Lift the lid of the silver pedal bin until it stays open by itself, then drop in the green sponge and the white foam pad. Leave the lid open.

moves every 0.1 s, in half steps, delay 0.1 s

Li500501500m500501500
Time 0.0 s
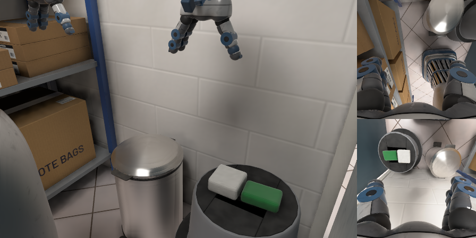C528 R517530392500600500416500554115t500428616i515570617m485570617e498437328 L417524438500600500584500445115t500572616i515429617m485429617e383425384

L505514493502500499500t500495500i500506500m500506500
L512536484504502495500t500488500i500512500m500512500
L520560475509502492500t500488500i500512500m500512500
R499498498 L524576465513502490500t500489499i500511499m500511499
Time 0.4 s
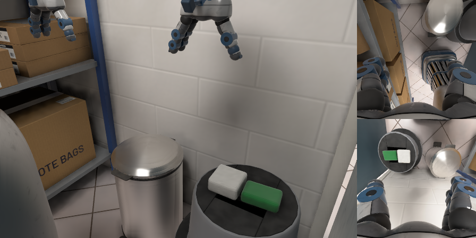C528 R518531392500600500416500554115t500428616i515570617m485570617e498437328 L419530436502600502583499445106t500565617i515437618m485437618e384426385

L528582461515504489500t500490499i500511499m500511499
L529584458515506487500t500489500i500511500m500511500
R500500500 L529586458517506486500t500488500i500512500m500512500
L529586458519504485500t500488500i500512500m500512500
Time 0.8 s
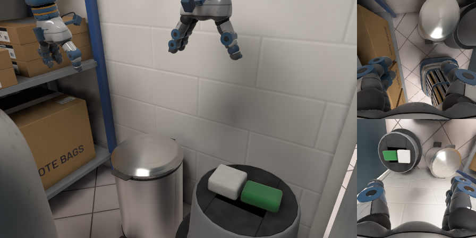C528 R517530392500600500416500554115t500428616i515570617m485570617e498437328 L425549427511598513581498442081t500553616i515449617m485449617e390430387

L530586455521504484500t500488500i500512500m500512500
L530584455521506484500t500488500i500512500m500512500
L529582458521506484500t500488500i500512500m500512500
L529584458521506484500t500488500i500512500m500512500e605592486
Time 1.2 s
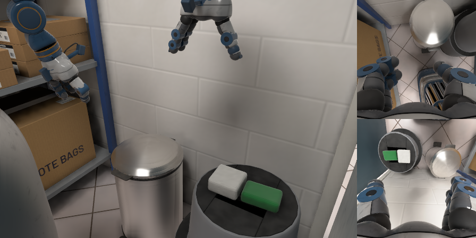C528 R518530392500600500416500554115t500428616i515570617m485570617e498437328 L432568417524593527579497438056t500540616i515462617m485462617e412440387

L528586456522506483500t500488500i500512500m500512500
L528584456522504483500t500487500i500512500m500512500
L526586457522504485500t500487500i500513500m500513500
L528586456520506486500t500495499i500503499m500503499e550622478
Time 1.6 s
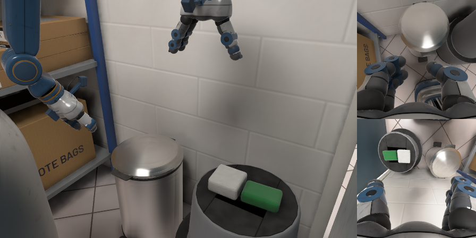C528 R517530392500600500416500554115t500428616i515570617m485570617e498437328 L438588407536584540576498435030t500527616i515474618m485474618e431462385

Re501500502 L530588455519506485500t500490495i500509496m500509496e538626474
L531588457519504485500t500495500i500505500m500505500e522624474
L530590460515504487500t500494497i500506498m500506498e512622468
L530590464515504489500t500489494i500509496m500509496
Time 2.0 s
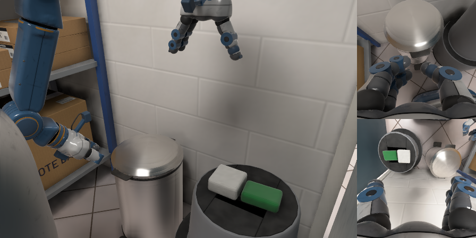C528 R517530392500600500416500554115t500428616i515570617m485570617e498437328 L444607398547574549573499432014t500518615i515481617m485481617e439490380

L530590469511502491500t500500501i500501500m500502500
L528588477506500494500t500497499i500503499m500503499
L524576489502500496500t500505504i500497503m500497503
L516558500502500499500t500500501i500501500m500501500e472552495
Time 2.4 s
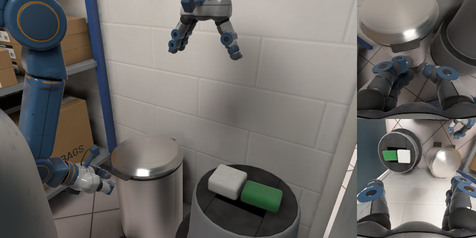C528 R517530392500600500416500554115t500428616i515570617m485570617e498437328 L451627392552567553572500430006t500514613i515485615m485486615e438513372

L511534503t500494497i500505498m500505498e476530507
Lt500500501i500501500m500501500
L500500500t500504502i500498502m500498502
Lt500506503m500496502
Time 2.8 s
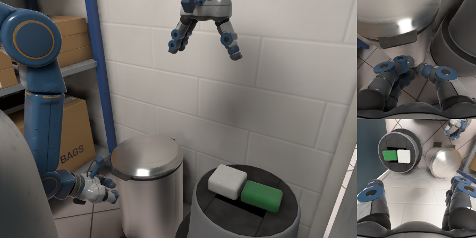C528 R517530392500600500416500554115t500428616i515570617m485570617e498437328 L453633393552567554572500430003t500513613i515487615m485487615e434521372

hold
L501506506e490506506
L507518517i500499500e474516515
L511526524e472522511
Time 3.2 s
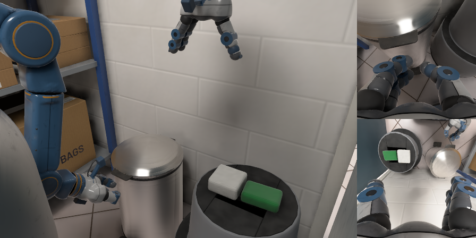C528 R517530392500600500416500554115t500428616i515570617m485570617e498437328 L453634394552567554572500430011t500518616i515484618m485484617e433521373

L512524525500502500500
R508508493500506500500t500505500i500494500m500494500 L511512524
R520524486500516500500t500511500i500488500m500488500 L511494524
R531538478500524500500t500511500 L510474517
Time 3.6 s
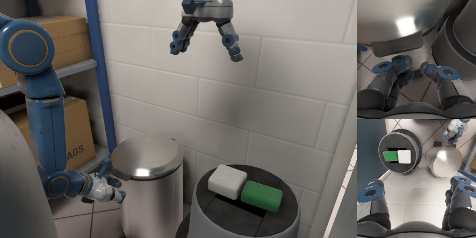C528 R519532391500600500418500558115t500430616i515568618m485568618e498437328 L456638399552567553571500430012t500518616i515484617m485484617e428525374

R536546475500530500500t500510499i500490499m500490499 L506460506
R536546475500534500500t500503500i500499500m500499500 L507446508
R534542478500536500500t500510501i500492501m500492501 L507436512
R532540479502536499500t500503500i500497500m500497500 L515422522i503500500e523424519
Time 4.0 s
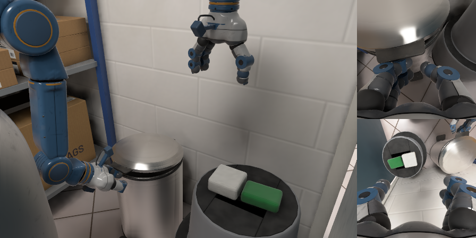C528 R526542386500600499434500575095t500441616i515558618m485558618e502441329 L457629401552567553571500430012t500518616i513484617m485484617e431517378

R529540479502536499500t500506500i500494500m500494500 L523412533e521412520
R527540478500534500500t500515500i500488500m500488500 L527408540i504499500e517406518
R527538482500534500500t500502500i500499500m500499500 L528406541e510404517
R527536482500536500500t500497499i500502499m500502499 L530406545e505408513
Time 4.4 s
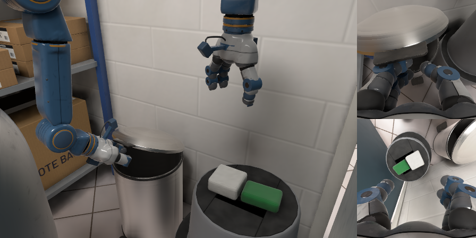C528 R533551381500600500457500590077t500450617i515550618m485550618e505446329 L461610408552567553571500430012t500518616i515484617m485484617e435499382

R526536481500536500500i500506499m500506499e504512500 L532410548e501410509
R524538482500536500500e507526505 L535414554i501499501e496418509
R525538483500536500500e509530504 L538422559e491428505
R525540483499534498500i500501500m500501500e511530503 L543430563e489442502
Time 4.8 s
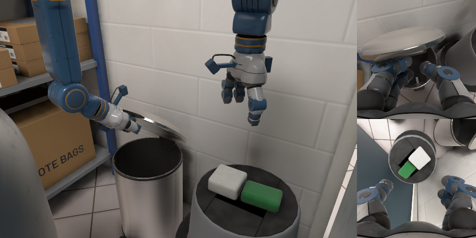C528 R539560377499600500484500599086t500445616i515554617m485554617e507452331 L469591419552567553571500430012t500518616i516483617m485484617e435479384

R523538484501534497500e511528503 L547434570e489452504
R524542482500536500500e511534503 L548444572e489470504
R525542483500536500500 L550452575e486484508
R525546483502534499500 L550462575i500501500e487500510
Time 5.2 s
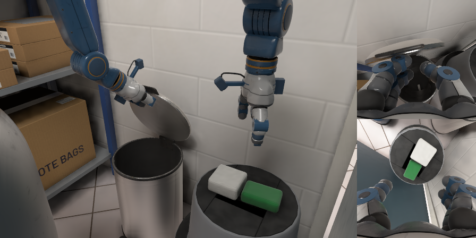C528 R545569374500600499512501599087t500445616i515554617m485554617e509459331 L479578435552567553571500430012t500518616i516483618m485484617e433469385

R526550481502534499500 L544472569e492514509
R526554481500536500500 L538482559e494520506
R526558481500534500500 L532488548
R523558484500526500500 L525494539i500500499
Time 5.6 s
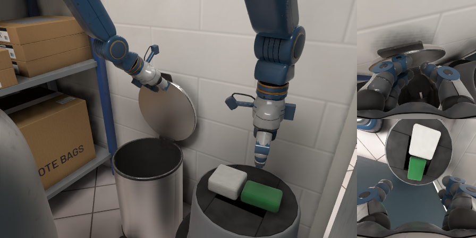C528 R550581370500600500539500592087t500445616i515554617m485554617e512469332 L489572450552567553571500430012t500518616i516484618m485484617e431472387

R520550486500514500500 L519496529
R511532491502506499500 L513496518
R502512496
hold
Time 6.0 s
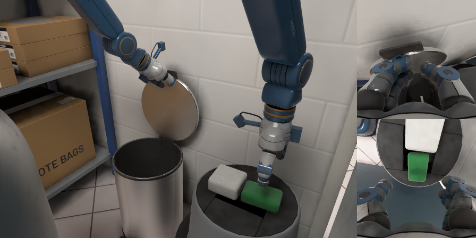C528 R554590367500600500548500588087t500445616i515554617m485554617e514480331 L493572456552567553571500430012t500518616i516484617m485484617e430477389

hold
R500502500t500501500i500499500m500499500 L498498497t500501500i500499500m500499500
R498518504t500502500 L484494484t500507500i500493500m500493500
R497538506t500507500i500495500m500495500 L466488469t500512500i500488500m500488500
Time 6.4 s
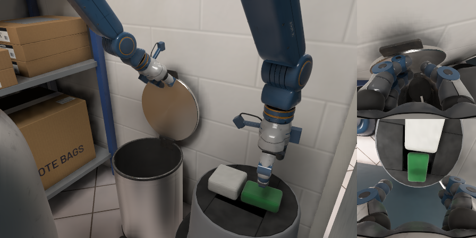C528 R554591368500600500548500588087t500445616i515554617m485554617e514481331 L492571455552567553571500430012t500518616i516483617m485483617e430477389

R497554506t500502500i500499500m500499500 L445482460t500517500i500483500m500483500
R496564505500500500500t500507500i500494500m500494500 L431476456t500519500i500480501m500481501
R497564502t500499500i500499500m500499500 L424472460t500520500i500479501m500479501e473434502
R500558500t500503500i500497500m500497500 L419468468t500520500i500478500m500479500
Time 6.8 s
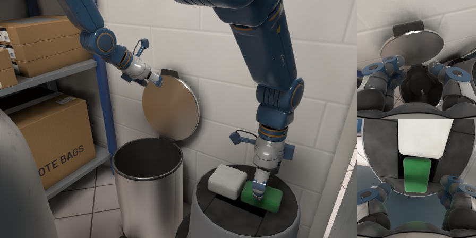C528 R553604369500600500548500588079t500450616i515551617m485551617e513494331 L479567446552567553571500430045t500535616i516468617m485468617e426465389

R500544500t500507500i500493500m500493500 L416466474t500520500i500479500m500478500
R500532500t500512500i500488500m500488500 L414466482t500521499i500479499m500478499
R501516502t500512500i500488500m500488500 L417466488t500521499i500479499m500478499
Rt500512500i500488500m500488500 L423468491t500516500i500483500m500484500
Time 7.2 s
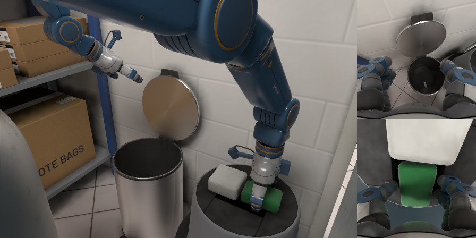C528 R553613369500600500548500588065t500457616i515544617m485544617e510508329 L460559441552567553571500430090t500557616i516445618m485444618e417452391

R500498500t500503500i500494500m500494500 L438472496
R500496500t500509498i500493499m500493499 L455480498i500494500m500494500
R500490500t500518494i500486496m500485496 L477490500t500502499
R500478500t500524489i500481493m500481493
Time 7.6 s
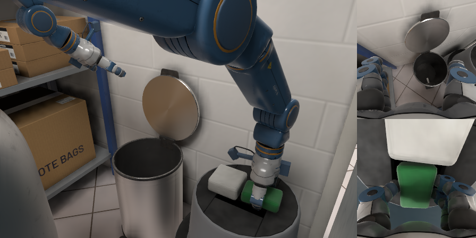C528 R553613369500600500548500588051t500463616i515536617m485537617e510508329 L448554440552567553571500430115t500570616i516430618m485430618e406444392

R500464500t500522491i500482494m500481494
R500454500t500515493 Lm500501500
R500454500t500508498i500491498m500492498 Lt500501500
R499462498t500502501i500495500m500496500
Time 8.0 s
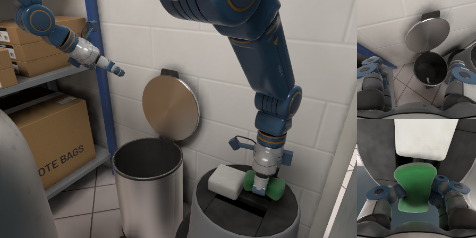C528 R553605369500600500548500588023t500479611i515525614m485525614e512498330 L448554440552567553571500430115t500571616i516430618m485430618e405444392

R497478499t500499502i500498501m500499501
R500492500t500499502i500499501m500500501
R502498499498500501500t500499501i500499500
Rt500500501i500499500m500499500
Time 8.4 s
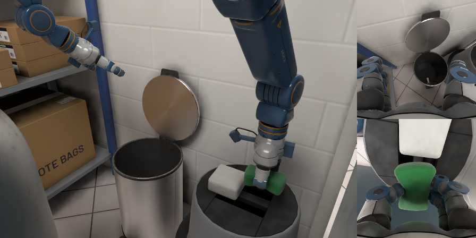C528 R553601369500600500548500588031t500474614i515527617m485527616e513492331 L448554440552567553571500430115t500572615i516430618m485430618e405444392

Rt500501500i500499500m500499500
Rt500501500i500499500m500499500
R498500501i500499500m500499500
R485492511t500502500m500499500
R465478527
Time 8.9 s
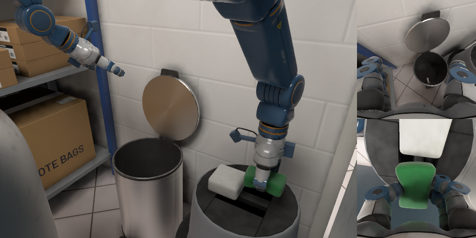C528 R553601369500600499548501588037t500470616i515530618m485530617e513492331 L448554440552567553571500430115t500572616i516430618m485430618e405444392

R444474543504502500500t500502499i500498499
R429478557507504500500
R421484564512508500500
R418488566516512500500t500503499
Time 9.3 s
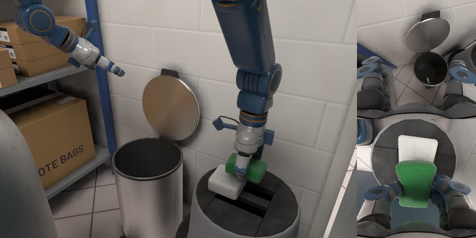C528 R542596378500600502549498587039t500469617i515531618m485531618e508485337 L448554440552567553571500430115t500572616i516430618m485430618e405444392

R415494565520514502500m500498499
R415502565523514503500
R417508564523514500500
R417512564523516500500
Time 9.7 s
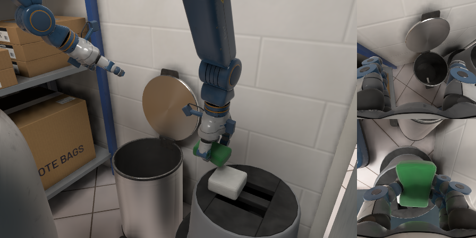C528 R523595393500599517558486580040t500469616i515531618m485531618e500480343 L448554440552567553571500430115t500572616i516430618m485430618e405444392

R417516564526516501500
R418520563526516501500
R420526562524514502500
R420532562524514502500
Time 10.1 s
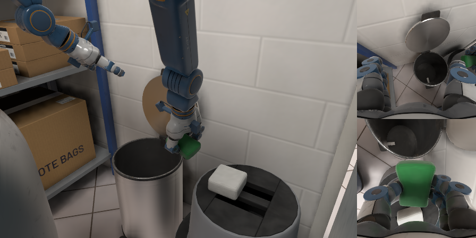C528 R504599407502594535567473569040t500469616i515531618m485532618e492482348 L448554440552567553571500430115t500572616i516430618m485430618e405444392

R424538560522514501500
R425544559521514500500
R430552554518510499500
R437560550513508499500i500498500
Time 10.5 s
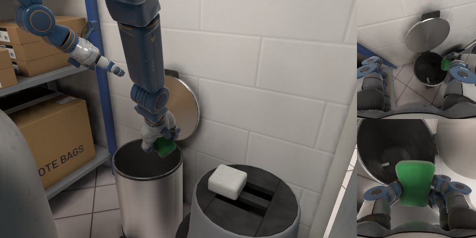C528 R487608420506587549575463556040t500469616i515531618m485532618e480495353 L448554440552567553571500430115t500572616i516430618m485430618e405444392

R451556540509506499500t500499500i500501500m500501500
R465546527t500488501i500512501m500512501
R478526515t500477500i500521500m500521500
R490508506501498502500t500477499i500522499m500522499
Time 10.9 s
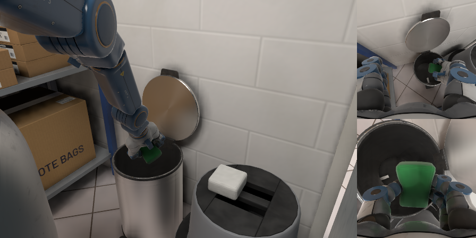C528 R476620429508583555577460550046t500465617i515534618m485534618e464515351 L448554440552567553571500430115t500572616i516430618m485430618e405444392

Rt500481498i500518498m500517498
Rt500490499i500510499m500509499
Rt500496499i500504499
hold
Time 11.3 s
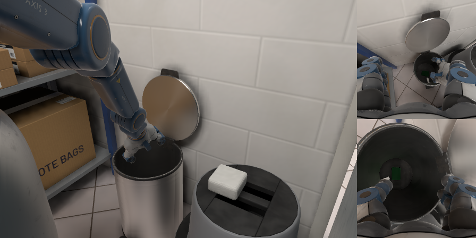C528 R475621430507583555577460550088t500443616i515554618m485554618e463517350 L448554440552567553571500430115t500572616i516430618m485430618e405444392

Rt500498500i500503500m500503500
R508482493497498499500t500493500i500508500m500508500
R517458486493496500500
R530438476488494500500
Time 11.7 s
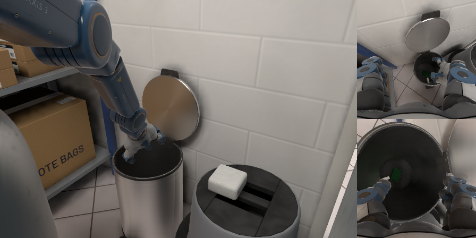C528 R475620429507584554576460551094t500441616i515557618m485557618e464514351 L448554440552567553571500430115t500572616i516430618m485430618e405444392

R542430464486492499500
R551432457481490499500i500501500
R559438450477488500500
R565446444477488500500
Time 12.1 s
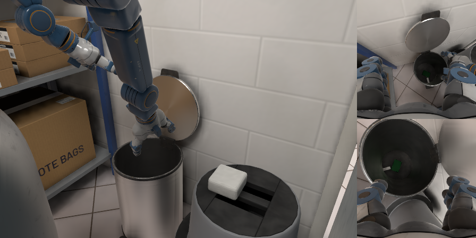C528 R484605422505589546573465559105t500436616i515563618m485563618e475493355 L448554440552567553571500430115t500572616i516430618m485430618e405444392

R568452442477488500500
R570460441474486499500
R572464440472486500500
R574470437475488501500
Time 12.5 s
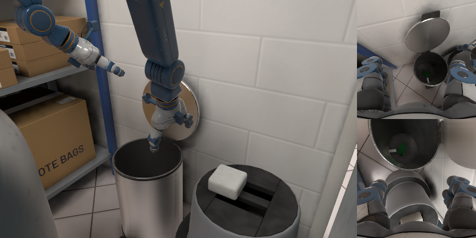C528 R499595410502595530566476571105t500436616i515563618m485563618e484479352 L448554440552567553571500430115t500572616i516430618m485430618e405444392

R576476436477488500500
R576480436477488500500
R575484438478488499500
R574490439481490499500
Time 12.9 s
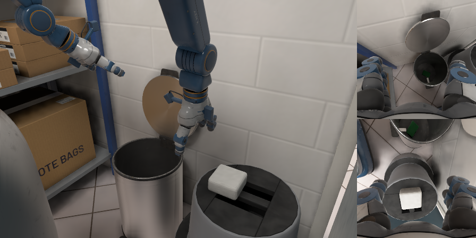C528 R515589396500599512559490580105t500436616i515563618m485563618e492474348 L448554440552567553571500430115t500572616i516430618m485430618e405444392

R572496440484492500500
R559502450490496499500
R541504463
R522502478e509502495
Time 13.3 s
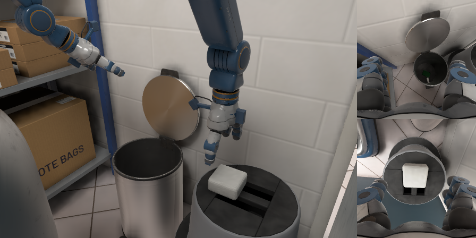C528 R531588384500600501554499584105t500436616i515563618m485563618e499475343 L448554440552567553571500430115t500572616i516430618m485430618e405444392

R508500493500498500500 Le506500499
hold
hold
R502520499t500501500i500499500m500499500
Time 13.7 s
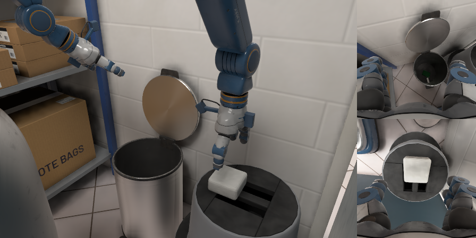C528 R534588381500600501553499585105t500436616i515563618m485563618e501475343 L448554440552567553571500430115t500572616i516430618m485430618e406444392

R502542499t500502500
R502560499498502501500t500506501i500496501m500496501
R502568499t500501500i500499500m500499500
R502568499
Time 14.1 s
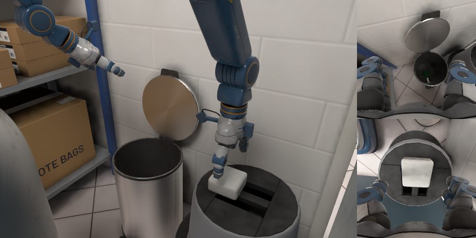C528 R534597381500600500553500585102t500437616i515562618m485562618e501484343 L448554440552567553571500430115t500572616i516430618m485430618e406444392

R502560499t500501499i500499499m500499499
R500546500t500507500i500493500m500494500
R500534500t500511500i500489500m500489500
R500518500t500512500i500488500m500489500
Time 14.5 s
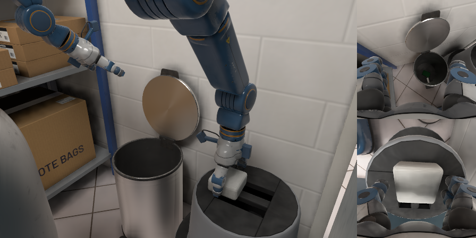C528 R534610381500600499554501584097t500440616i515560617m485559618e500499341 L448554440552567553571500430115t500572616i516430618m485430618e406444392

Rt500511500i500489500m500489500
Rt500511500i500489500m500489500
R500496500t500504500i500497500m500497500
R500488500t500514498i500489499m500489499
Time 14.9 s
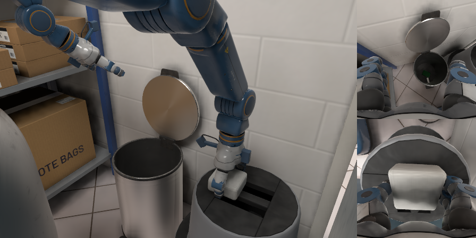C528 R534613381500600500554500584074t500451616i515548618m485548618e500502340 L448554440552567553571500430115t500572616i516430618m485430618e406444392

R500478500t500523495i500482497m500482497
R499464498t500525493i500479496m500479496
R500454500t500522493i500480496m500481496
R500454500t500515496
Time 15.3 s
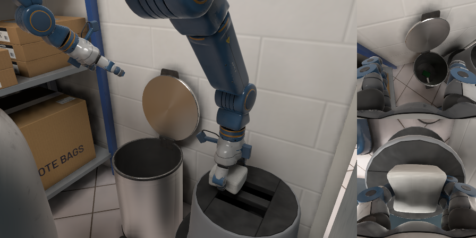C528 R534608381500600500554500584052t500464615i515539617m485539617e501496341 L448554440552567553571500430115t500572616i516430618m485430618e406444392

R500462500t500508498i500490498m500490498
R500478500t500502501i500494500m500495500
Rt500501501i500496500m500497500
R499498498t500500501i500497500m500498500
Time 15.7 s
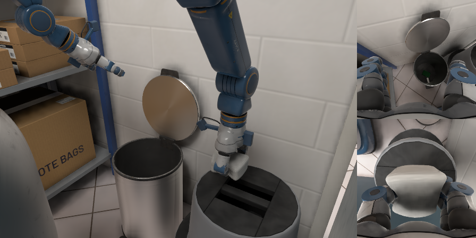C528 R534600381500600500554500584040t500470614i515533616m485533616e501487342 L448554440552567553571500430115t500572616i516430618m485430618e406444392

Rt500501500i500497500m500498500
Rt500501500i500498500
R500500500m500498500
Rt500503500i500498500
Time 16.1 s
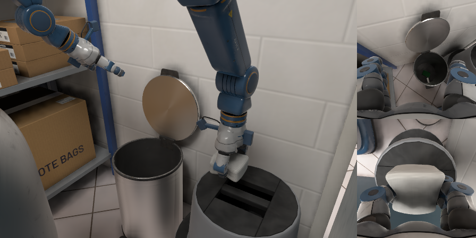C528 R534600381500600500554500584048t500464616i515535618m485536617e501487342 L448554440552567553571500430115t500572616i516430618m485430618e406444392

Rt500503500
R498498501m500497499
R485490511
R468478525
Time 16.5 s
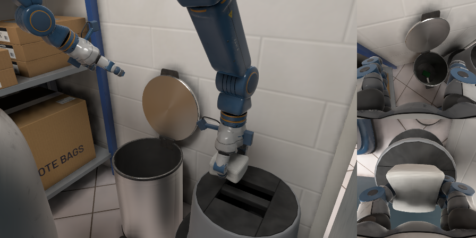C528 R534600381500600500554500584053t500462617i515537618m485537618e501487342 L448554440552567553571500430115t500572616i516430618m485430618e406444392

R450474542504502500500
R437476555512506500500t500504499
R428484560517510502500i500496499
R426492561522514501500
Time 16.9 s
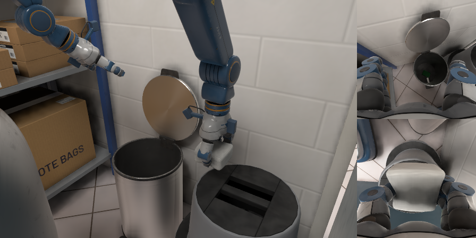C528 R524595390500600504555497583054t500461617i515537618m485538618e495482346 L448554440552567553571500430115t500572616i516430618m485430618e406444392

R425500562526516501500
R426508561528516500500
R427516558528516500500
R427522558529516502500
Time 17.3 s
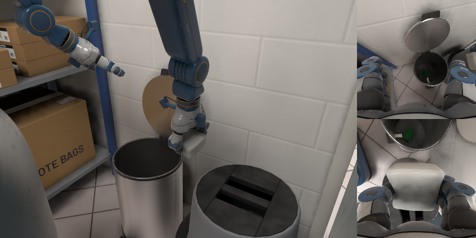C528 R507595403501597523565482574055t500461617i515538618m485538618e489479350 L448554440552567553571500430115t500572616i516430618m485430618e406444392

R431530556529516502500
R433538557529516502500
R434546554529516502500
R437552550526514501500
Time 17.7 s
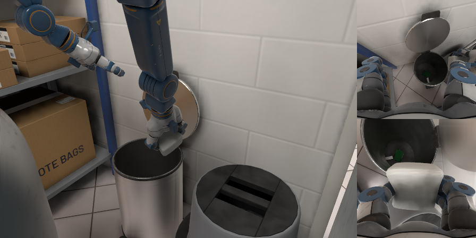C528 R491602416504590543574469560055t500460617i515538618m485538618e483487352 L448554440552567553571500430115t500572616i516430618m485430618e406444392

R442558547523512500500
R449562543518510499500m500496500
R461554532509506499500t500500501i500501501m500501501
R473542522t500486502i500514502m500514502
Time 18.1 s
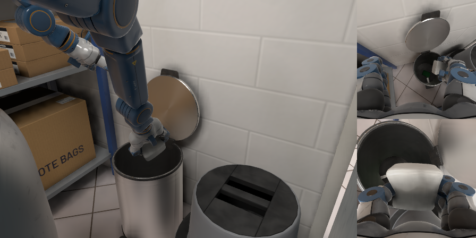C528 R478615427508582556579460546055t500460617i515538618m485538618e472507352 L448554440552567553571500430115t500572616i516430618m485430618e406444392

R485524513503500501500t500477500i500525500m500523500
Rt500475498i500524498m500523499
Rt500480496i500520496m500520497
Rt500490498i500510498m500511498
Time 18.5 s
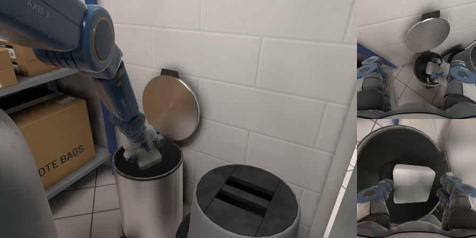C528 R475621430508581558580460545091t500442618i515556620m485556619e465517349 L448554440552567553571500430115t500572616i516430618m485430618e406444392

Ri500504499m500504499
hold
Rt500498500i500502500m500502500
R499482491t500497501i500505500m500505500
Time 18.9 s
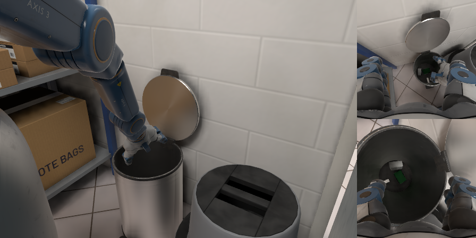C528 R475621430508581558580460545111t500432616i515566618m485566618e465517349 L448554440552567553571500430115t500572616i516430618m485430618e406444392

R499460482i500504500
R496438472t500497500
R492426458
R492420449
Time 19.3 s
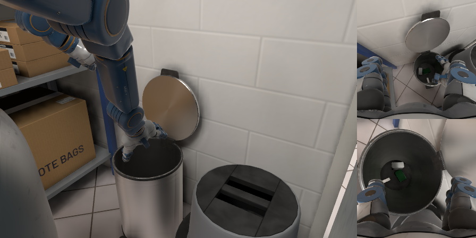C528 R474613426508581558580459545115t500429616i515571617m485571617e472504353 L448554440552567553571500430115t500572616i516430618m485430618e406444392

R491422445
R491426440
R491428436
R491434436
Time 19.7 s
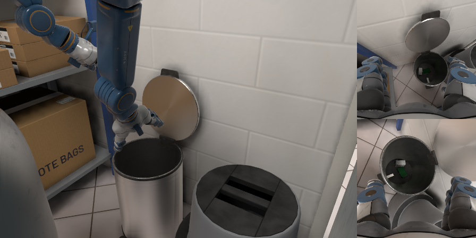C528 R472596414508581558579459545115t500428616i515570617m485571618e481481353 L448554440552567553571500430115t500572616i516430618m485430618e406444392

R492440438
R492450447
R495464459
R499482478
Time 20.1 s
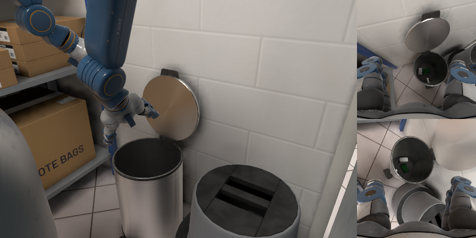C528 R470582401508581558580459545115t500428616i515570617m485571618e486466350 L448554440552567553571500430115t500572616i516430618m485430618e406444392

R500494493
hold
hold
hold
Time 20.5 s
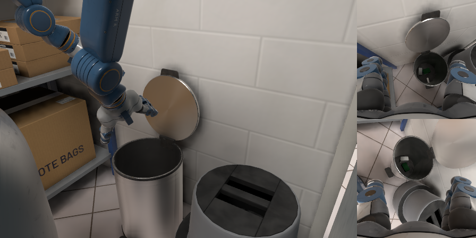C528 R470580398508581558580460545115t500428616i515570617m485571618e487463349 L448554440552567553571500430115t500572616i516430618m485430618e406444392

hold
hold
hold
hold
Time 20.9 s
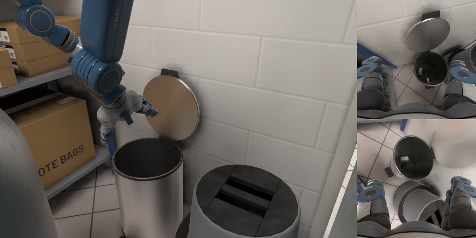C528 R470580398508581558580460545115t500428616i515570617m485571618e487463349 L448554440552567553571500430115t500572616i516430618m485430618e406444392

hold
hold
hold
hold
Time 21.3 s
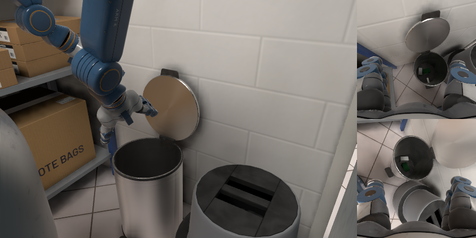C528 R470580398508581558580460545115t500428616i515570617m485571618e487463349 L448554440552567553571500430115t500572616i516430618m485430618e406444392

done
